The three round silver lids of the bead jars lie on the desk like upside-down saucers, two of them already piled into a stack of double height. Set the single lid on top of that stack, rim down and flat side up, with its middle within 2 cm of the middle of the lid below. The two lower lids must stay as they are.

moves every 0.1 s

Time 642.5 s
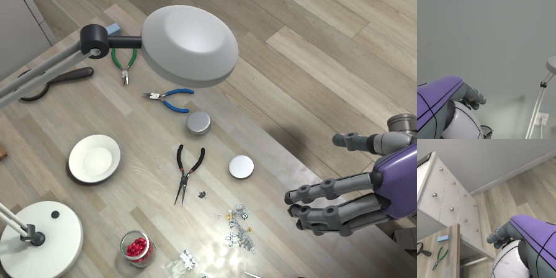C562 R543631444438552441460544580096t515488623i521606624m504606625r487607622e623638498 L523611299425559531557532576096t515512623i521394624m504394625r487393622e599641253

hold
Lm500502500
Li498500500m500519499r500511501
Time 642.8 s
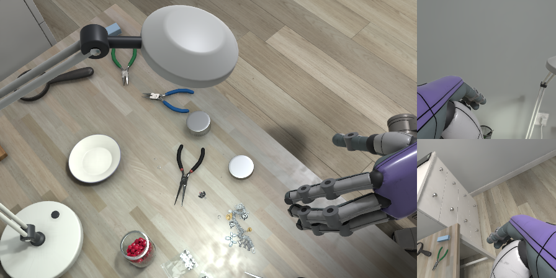C562 R543631444438552441460544580096t515488623i521606624m504606625r487607622e623638498 L523611299425559531557532576096t515512623i521394624m504395625r487393622e599641253

Li496500500m500544485r500542494
Li495500500m502555462r502563467
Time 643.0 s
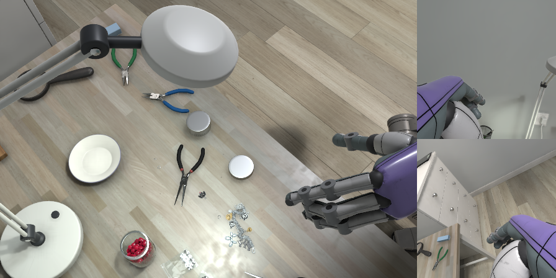C562 R543631444438552441460544580096t515488623i521606624m504606625r487607622e623638498 L523611299425559531557532576086t515512623i518395624m504428617r487422620e599641253

Lm502541456r503551448
Li498500500m502518469r503524456
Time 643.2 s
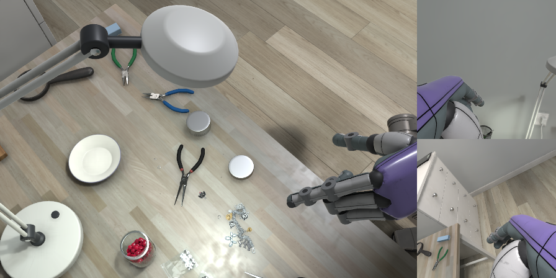C562 R543631444438552441460544580096t515488623i521606624m504606625r487607622e623638498 L523611299425559531557532576072t515512623i516396624m506455585r490460581e599641253

Lr501504478
Lm500501494r500501493
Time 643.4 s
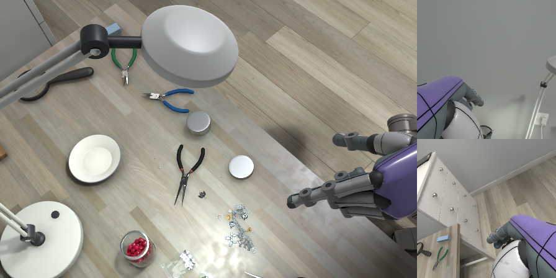C562 R543631444438552441460544580096t515488623i521606624m504606625r487607622e623638498 L523611299425559531557532576072t515512623i516395624m506457579r490461570e599641253

Li500501500m500500495r500499496
L499502501t500494501i500506501r500499497
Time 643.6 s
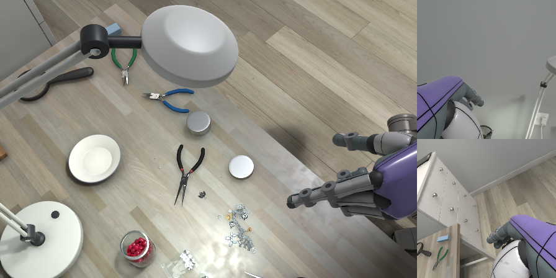C562 R543631444438552441460544580096t515488623i521606624m504606625r487607622e623638498 L523611299425559531557532576071t515512623i516396624m506456575r490460567e599641253

L499506503500500499500t500489501i500511501
L497514508500500497500t500488501
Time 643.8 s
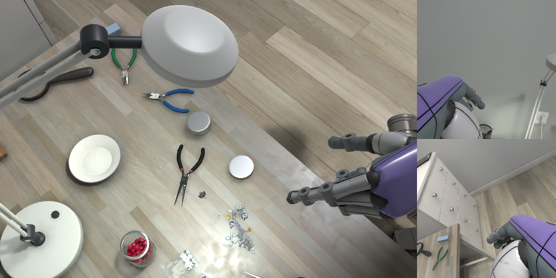C562 R543631444438552441460544580096t515488623i521606624m504606625r487607622e624638498 L522613300426559531557532576062t515506624i516401625m506456574r490460566e599642253

L495522512500500496500t500494500i500507500
L493531518500500495500t500495500i500505500
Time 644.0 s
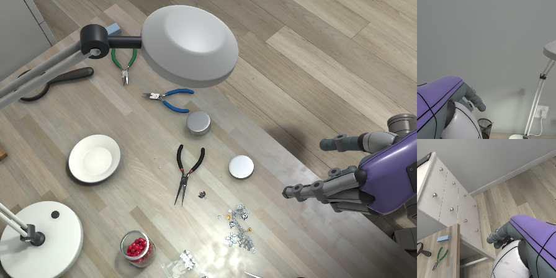C562 R543631444438552441460544580096t515488623i521606624m504606625r487607622e624638498 L521619303428562531558529576053t515500624i516407625m506456574r490460566e597643254

L492539522500500493500t500495501i500507501r500500499
L491542525500499492500t500487501i500513501m500500497r500500497
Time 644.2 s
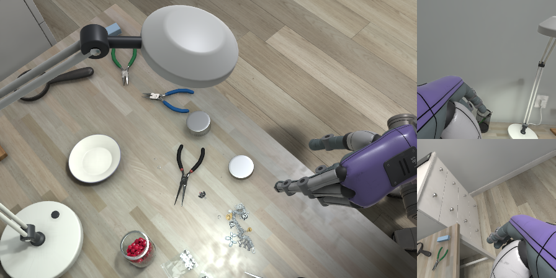C562 R543631444438552441460544580096t515488623i521606624m504606625r487607622e624638498 L519628308431566531560526576048t515497625i516412626m506456574r490460566e594646256

L490544526501499492500t500499500i499500500m501500500r499500500e481516515
L490544527501500492500m500500501r500500501e482516517
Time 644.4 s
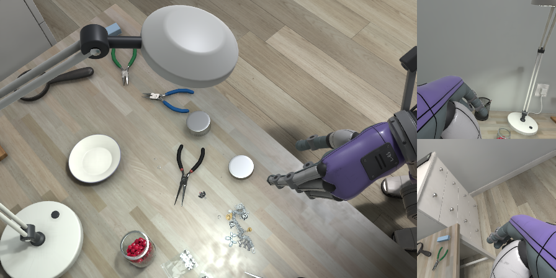C562 R543631444438552441460544580096t515488623i521606624m504606625r487607622e623638498 L517637314435569532560522577042t515493625i515415626m506456573r490460565e590650259

L490545528500500491500e482518517
L490544527500500492500i500497500
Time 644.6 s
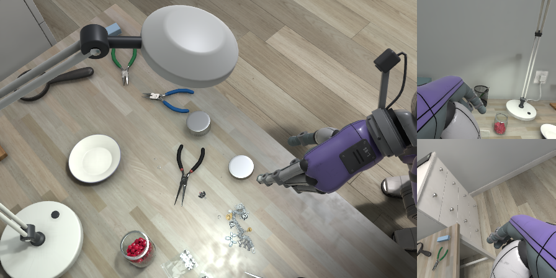C562 R543631444438552441460544580096t515488623i521606624m504606625r487607622e624638498 L515647320440573532562518577048t515496625i515411625m506456574r490460566e585654263

L490544527500500492500
L490544527500500492500
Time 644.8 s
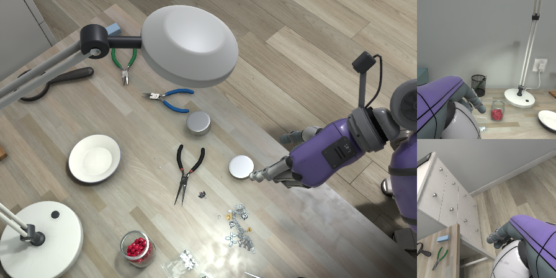C562 R543631444438552441460544581096t515488623i521606624m504606625r487607622e624638498 L513656325444576532563514577048t515496625i515410626m506456574r490460566e582658267

L490544526501499492500
L491545525501499492500e489518520
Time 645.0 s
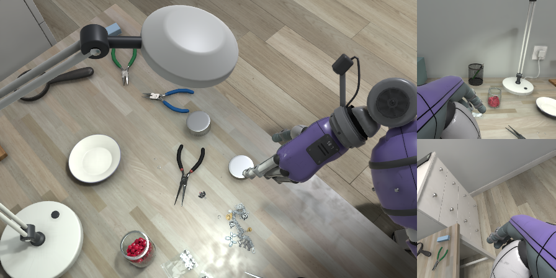C562 R543631444438552441460544581096t515488623i521606624m504606625r487607622e624638498 L510666331448579532563509577049t515496625i515410626m506456574r490460566e579663272

L491546524500500492500e491516519
L490545523500500492500e494518518
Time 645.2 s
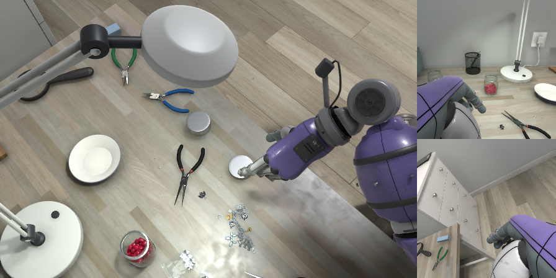C562 R543631444438552441460544580096t515488623i521606624m504606625r487607622e623638498 L508676336453582532563506577049t515497625i515410626m506456574r490460566e577666276

L490546521500500493500e496518519
L492542516500500495500e499517514
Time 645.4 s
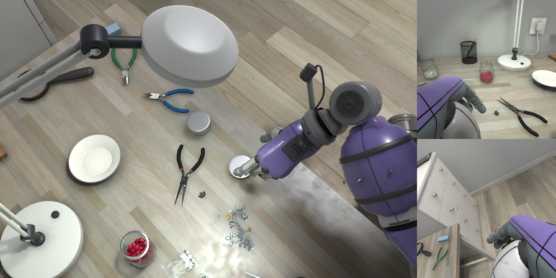C562 R543631444438552441460544580096t515488623i521606624m504606625r487607622e624638498 L506686340457584532563502577049t515497625i515410626m506456574r490460566e576670280

L494537511501500497500e502515510
L496528507501500498500e502510506
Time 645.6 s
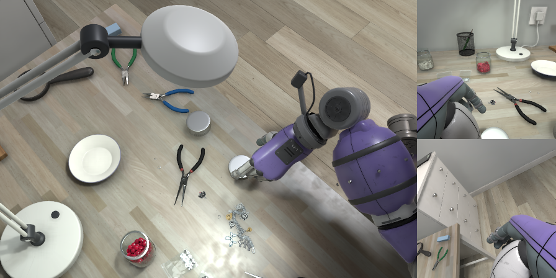C562 R543631444438552441460544580096t515488623i521606624m504606625r487607622e623638498 L505693342459585533563500577049t515497625i515410626m506456574r490460566e576673282

L497517504
L498509502
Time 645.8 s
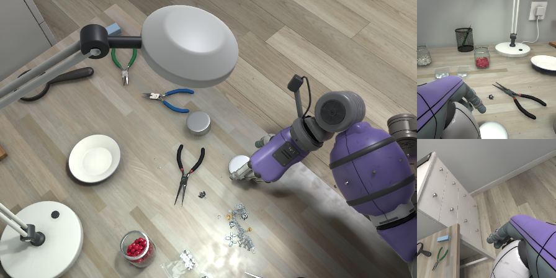C562 R543631444438552441460544580096t515488623i521606624m504606625r487607622e623638498 L505696343460585533563500577049t515497625i515410626m506456574r490460566e576675283

L499503501500500500500
hold
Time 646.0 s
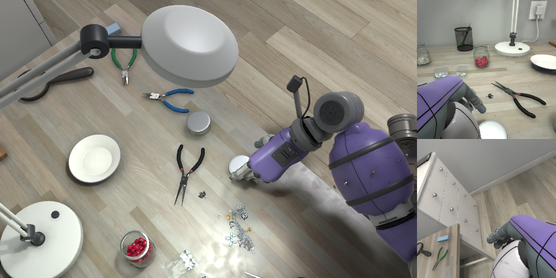C562 R543631444438552441460544580096t515488623i521606624m504606625r487607622e623638498 L504696343460585533563500577049t515497625i515410626m506456574r490460566e576675283

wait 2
L499501499
L498503499
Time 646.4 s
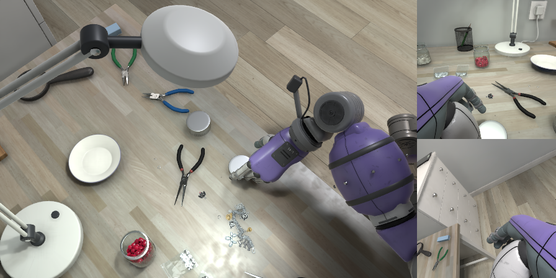C562 R543631444438552441460544580096t515488623i521606624m504606625r487607622e623638498 L504697343460585533563500577049t515497625i515410626m506456574r490460566e576675283

L497504498t499499500i500501500
L496504499t499496500i500504500
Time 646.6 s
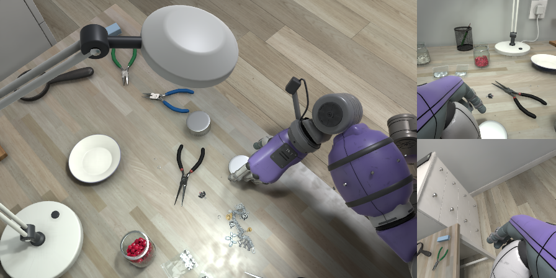C562 R543631444438552441460544580096t515488623i521606624m504606625r487607622e623638498 L504697342460585533563500577049t515497625i515410626m506456574r490460566e576675283

L496504499t500496500
L497505500t500496500i500504500
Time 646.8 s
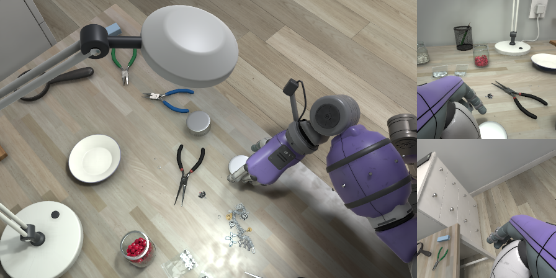C562 R543631444438552441460544580096t515488623i521606624m504606625r487607622e623638498 L503698342460585533563500577044t515494625i515413626m506456574r490460566e576676283

L498506500t500493500i500507500m500500499r500500499
L498506500t500499500i500501500m501500500r500501500
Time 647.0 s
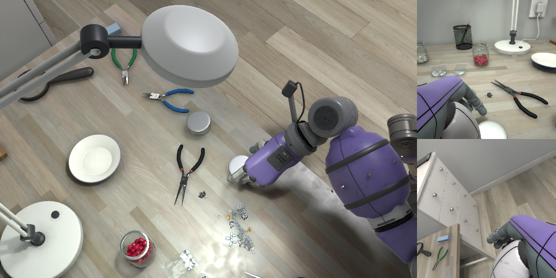C562 R543631444438552441460544580096t515488623i521606624m504606625r487607622e623638498 L503699342460585533563500577042t515492624i515414626m506456574r490460566e577676283

L499505501m501500500r500500501
L499505501m500500501r500500501
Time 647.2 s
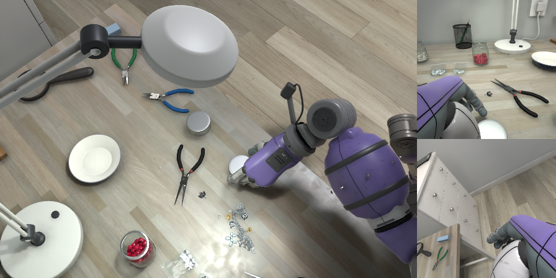C562 R543631444438552441460544580096t515488623i521606624m504606625r487607622e623638498 L502701342460585533563500577040t515491625i515416626m507456574r490460566e577676283

L500506501m499500500
L500506500
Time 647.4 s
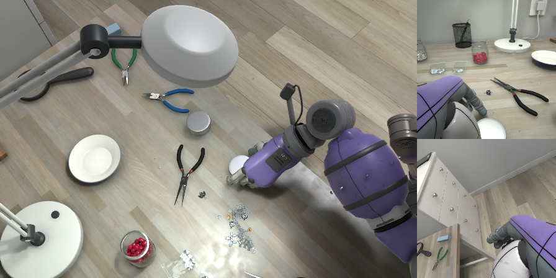C562 R543631444438552441460544580096t515488623i521606624m504606625r487607622e623638498 L502702342460585533563500577041t515492625i515415626m506456575r490460567e577677284

L500506500
L500506500
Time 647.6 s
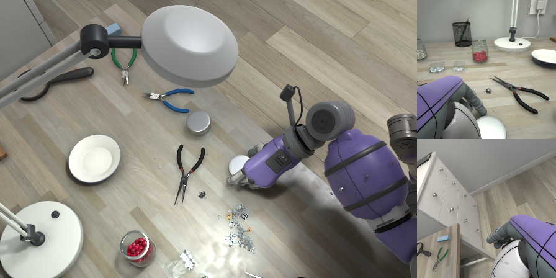C562 R543631444438552441460544580096t515488623i521606624m504606625r487607622e623638498 L502703342459585533563500577041t515492624i515415626m506456574r490460567e577677284

L500500500
hold
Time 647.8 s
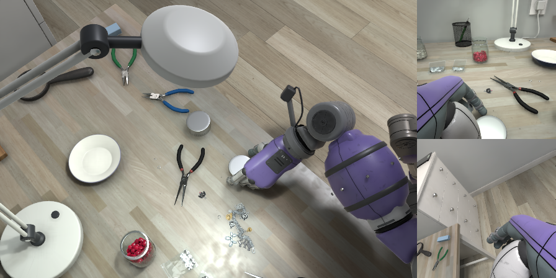C562 R543631444438552441460544580096t515488623i521606624m504606625r487607622e623638498 L502703342460585533563500577041t516492624i515415626m506456574r490460567e577678284

hold
hold
hold
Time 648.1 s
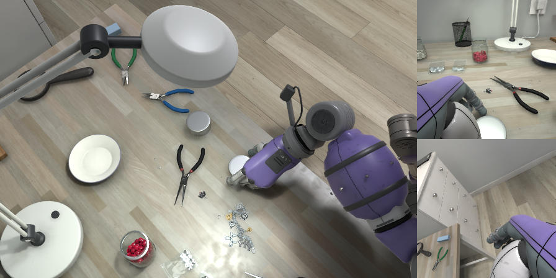C562 R543631444438552441460544580096t515488623i521606624m504606625r487607622e623638498 L502703342460585533563500577041t515492624i515415626m506456574r490460567e577678284

hold
Lt500498500i500502500
Lt500496500i500504500
Li500504500
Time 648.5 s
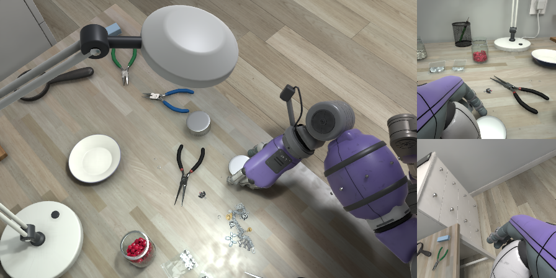C562 R543631444438552441460544580096t515488623i521606624m504606625r487607622e623638498 L502703342460585533563500577038t515490625i515417626m506456574r490460567e577678284

Lt500496500i500504500
Lt500497500i500505500
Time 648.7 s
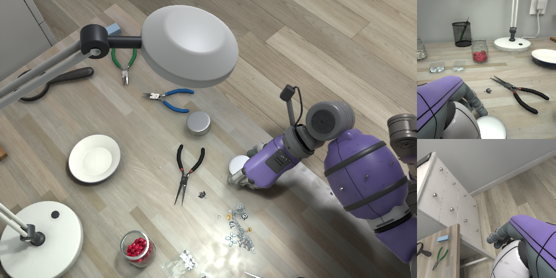C562 R543631444438552441460544580096t515488623i521606624m504606625r487607622e623638498 L502703342460585533563500577035t516488624i515419626m506456574r490460567e577678284

Lt499497500i500505500
Lt499497500i500505500
Lt500501500i500501500
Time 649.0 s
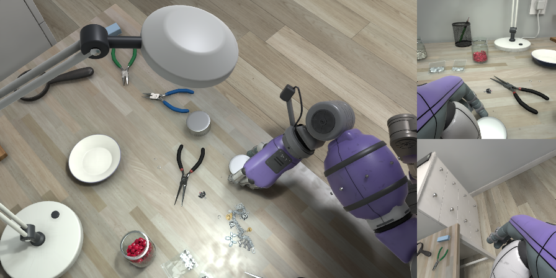C562 R543631444438552441460544580096t515488623i521606624m504606625r487607622e623638498 L502703342460585533563500577033t515487625i515421626m506456574r490460567e577678284

Lt500495499i500505499r500500499
Lt500490499i501509499m501500497r500500497
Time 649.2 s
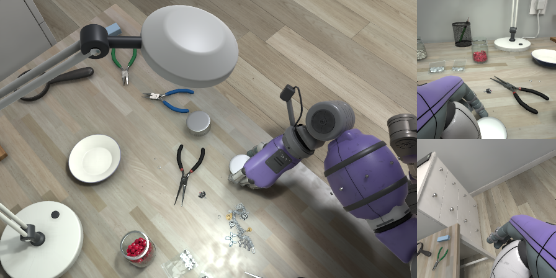C562 R543631444438552441460544580096t515488623i521606624m504606625r487607622e623638498 L502703342460585533563500577032t515487624i515423625m506456574r490460566e577678284

L500499500t500486498i501513498
L500496500m500500497r500500497
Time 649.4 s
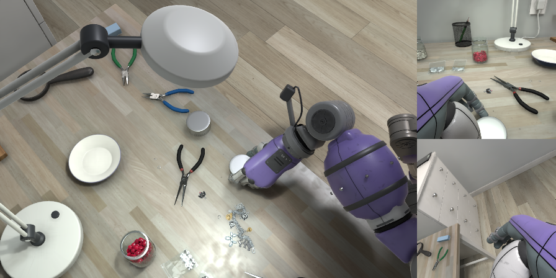C562 R543631444438552441460544580096t515488623i521606624m504606625r487607622e623638498 L502702342460585533563500577031t515485624i515423625m507456572r490460564e577677284

L500491500500499500500t501486498i501514498m500500497r500500497
L498483503m500500497r500500497
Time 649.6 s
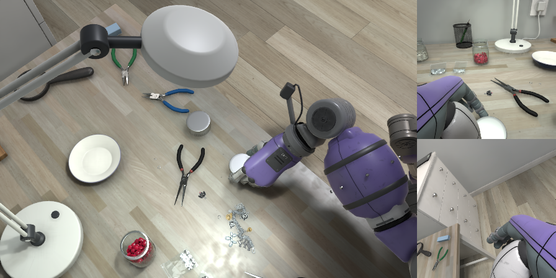C562 R543631444438552441460544580096t515488623i521606624m504606625r487607622e623638498 L502700342459585533563500578030t515485624i515423625m506456570r490460562e577677284

L495475508m500500497r500500497
L488470516m500500497r500500497
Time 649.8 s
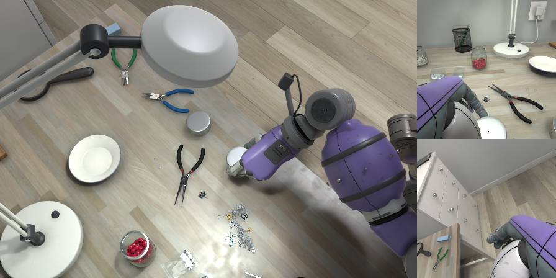C562 R543631444438552441460544580096t515488623i521606624m504606625r487607622e623638498 L500694344459585533563500578030t515485624i515423625m506456568r490460560e575676286

L482471524500499500500e476485528
L477479531m500500497r500499497e476486535
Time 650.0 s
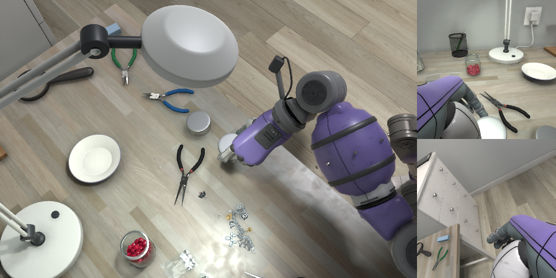C562 R543631444438552441460544581096t515488623i521606624m504606625r487607622e623638498 L496688350459585533562500579030t515485624i515423625m506456566r490460559e569673291

L475489534500499500500e479489539
L477498531e485493535
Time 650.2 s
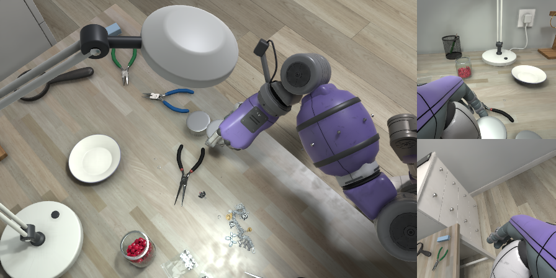C562 R543631444438552441460544581096t515488623i521606624m504606625r487607622e623638498 L491687355459585532562500579030t515485624i515423625m506456565r490459557e565670299

L482504525m500499498r500499499e490496528
L488506516500499501500
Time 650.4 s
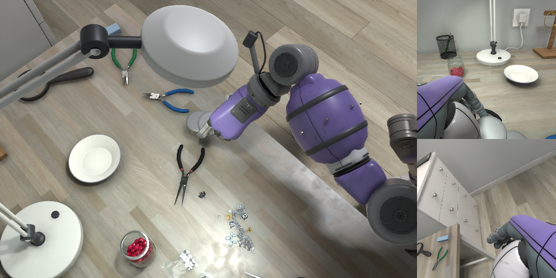C562 R543631444438552441460544581096t515488623i521606624m504606625r487607622e623639498 L487688362459586532561500579031t515485624i515423625m506456564r490458556e562669305

L493506509
L497503504r500499499
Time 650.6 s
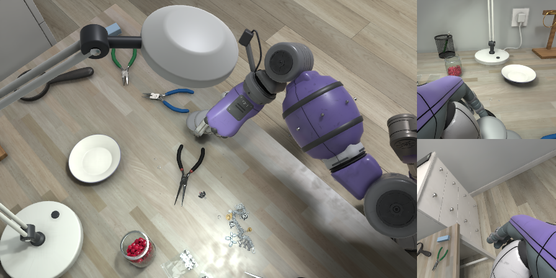C562 R543631444438552441460544580096t515488623i521606624m504606625r487607622e623639498 L485689363459585532561500579031t515485624i515423625m506455563r490458556e562669308

hold
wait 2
L499501501
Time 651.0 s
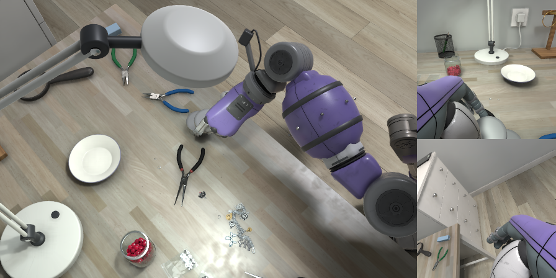C562 R543631444438552441460544580096t515488623i521606624m504606625r487607622e623639498 L485689363458585532561500579031t515485624i515423625m506455563r490457555e562669308

L497501503
L494502506
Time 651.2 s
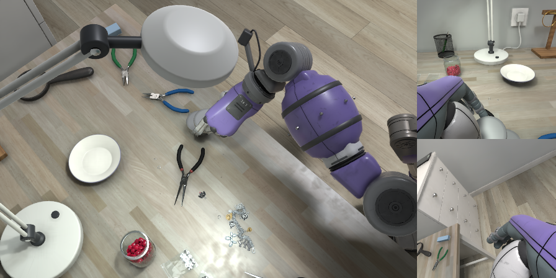C562 R543631444438552441460544580096t515488623i521606624m504606625r487607622e623639498 L485689364458585532561500579031t515485624i515423625m506455563r490457555e561669309

L492504508
L491508510
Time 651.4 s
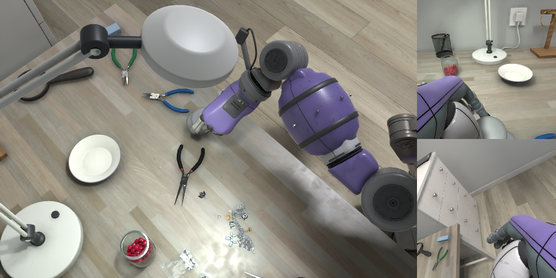C562 R543631444438552441460544580096t515488623i521606624m504606625r487607622e623639498 L483690365459585532561500579031t515485624i515423625m506455563r490457555e561669311

L491512511500501500500
L493513508
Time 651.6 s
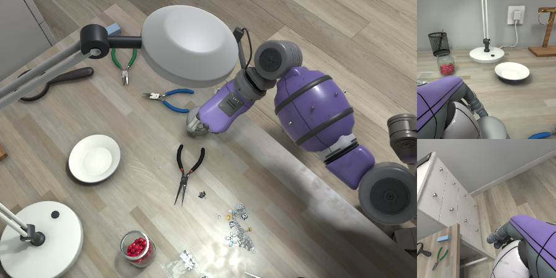C562 R543631444438552441460544580096t515488623i521606624m504606625r487607622e623639498 L481692368459585532561500579031t515485624i515423625m506455563r490457555e561670314

L496513505
L499510502
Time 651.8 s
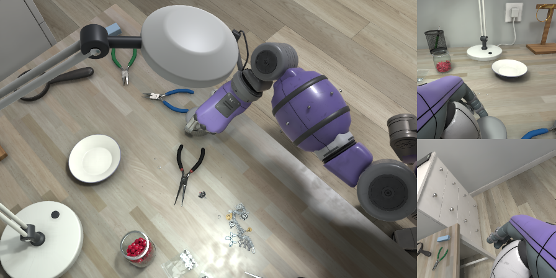C562 R543631444438552441460544580096t515488623i521606624m504606625r487607622e623639498 L480695369459585532561500579031t515485624i515423625m506455563r490457555e561670315

L500507501
hold
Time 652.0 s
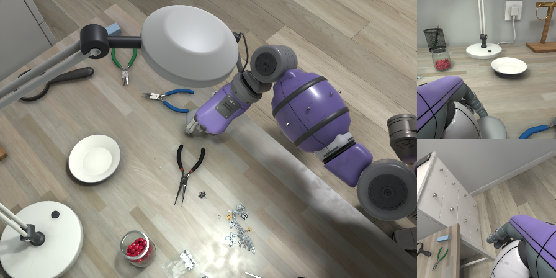C562 R543631444438552441460544580096t515488623i521606624m504606625r487607622e623639498 L480697369459585532562500579031t515485624i515423625m506455563r490457555e561671315

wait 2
Lt500493499i501507499
Lt499500500i500501500
Lt500501500i500499500
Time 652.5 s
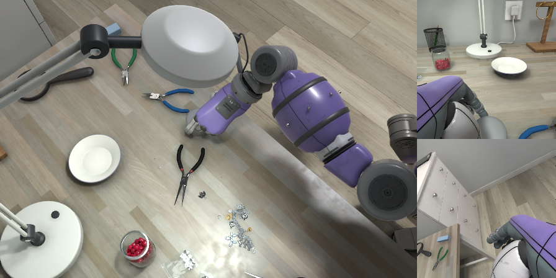C562 R543631444438552441460544580096t515488623i521606624m504606625r487607622e623639498 L480697369459585532562500579032t516486624i515422625m506455563r490457555e561671315

Lt500501500i500498500
Lt500502500i500498500
Lt500503500i500497500
Li500498500
Lt500501500i500498500m500501504r500501504
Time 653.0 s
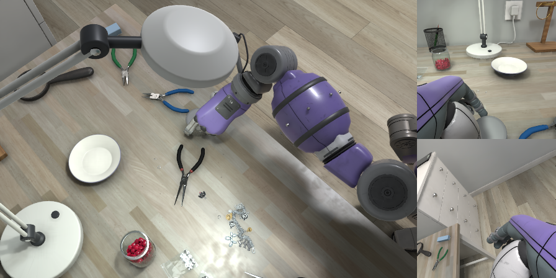C562 R543631444438552441460544580096t515488623i521606624m504606625r487607622e623639498 L480697369459585532561500579037t515489624i515419625m506455563r490457555e561671315

L500498500t500503500i500495500m500501507r500501505
L500494500t499509500i500490500m500502507r500501505
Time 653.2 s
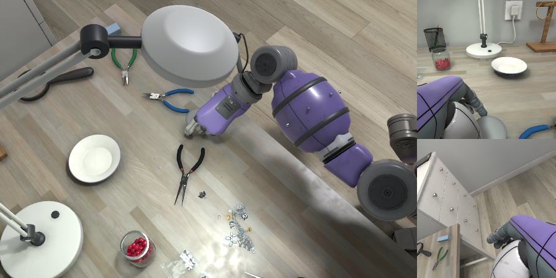C562 R543631444438552441460544580096t515488623i521606624m504606625r487607622e623639498 L480697369459585532561500579038t515490624i515417625m506456567r490458559e561671315

L501487499t499510500i500489500m500500506r500501506
L502479498t500507500m500500504r500501505e496489496
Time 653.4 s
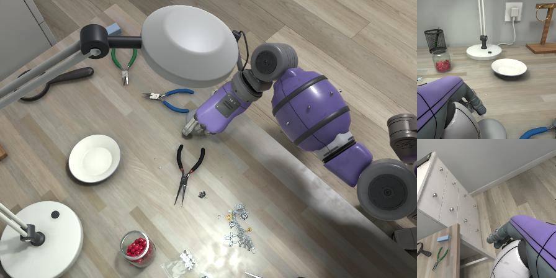C562 R543631444438552441460544580096t515488623i521606624m504606625r487607622e623639498 L480694369459585532562500579048t515496624i515410625m506457571r490459562e561670315

L505470495m500499503r500501504e495486494
L509463492e495485491
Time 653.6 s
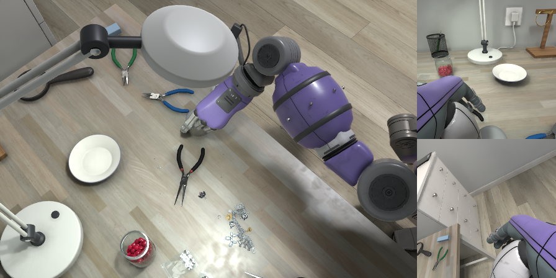C562 R543631444438552441460544580096t515488623i521606624m504606625r487607622e623638498 L481688368459585532562500579053t515499624i515407625m506457573r490459565e560667314

L512464490e496487490
L512469490m500500501r500500501e497489490
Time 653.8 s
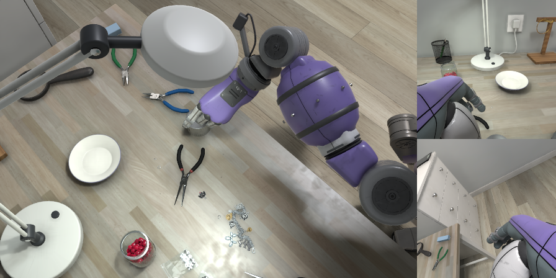C562 R543631444438552441460544580096t515488623i521606624m504606625r487607622e623638498 L484680366459585532561500579053t515499624i515407625m506456574r490460565e559665311

L510478492
L507486494
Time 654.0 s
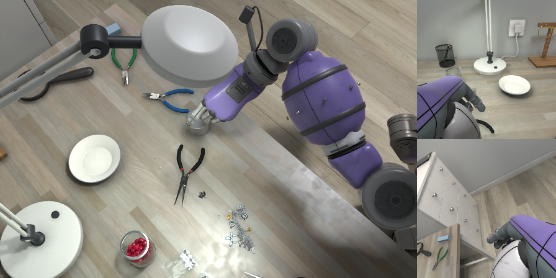C562 R543631444438552441460544580096t515488623i521606624m504606625r487607622e623638498 L486675364459585532561500579053t515499624i515407625m506456574r490460566e559663309

L504493497
hold
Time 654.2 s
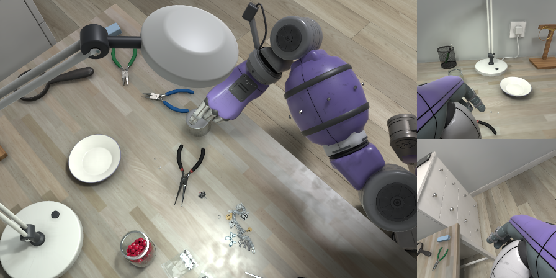C562 R543631444438552441460544580096t515488623i521606624m504606625r487607622e623638498 L487673363459585532561500579053t515499624i515407625m506456574r490460566e559662309

hold
hold
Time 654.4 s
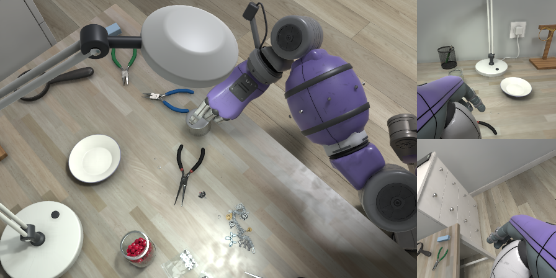C562 R543631444438552441460544580096t515488623i521606624m504606625r487607622e623638498 L487673363459585532561500579053t515499624i515407625m506456574r490460566e559662309

hold
hold
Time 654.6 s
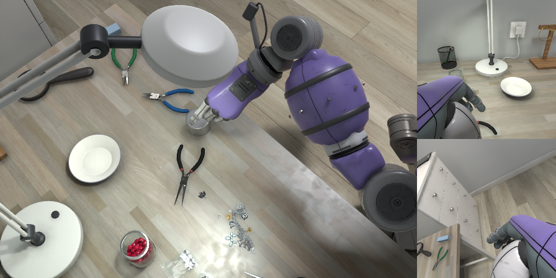C562 R543631444438552441460544580096t515488623i521606624m504606625r487607622e623638498 L487673363459585532561500579053t515499624i515407625m506456574r490460566e559662309

hold
hold
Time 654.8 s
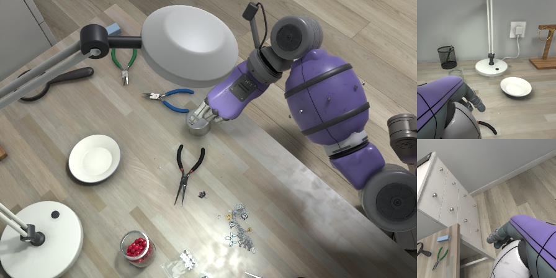C562 R543631444438552441460544580096t515488623i521606624m504606625r487607622e623638498 L487673363459585532561500579053t515499624i515407625m506456574r490460566e559662309

hold
hold
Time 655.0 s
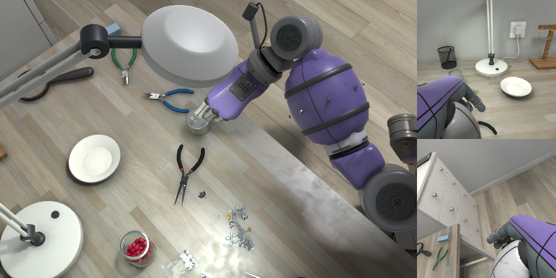C562 R543631444438552441460544580096t515488623i521606624m504606625r487607622e623638498 L487673363459585532561500579053t515499624i515407625m506456574r490460566e559662309

hold
hold
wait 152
done
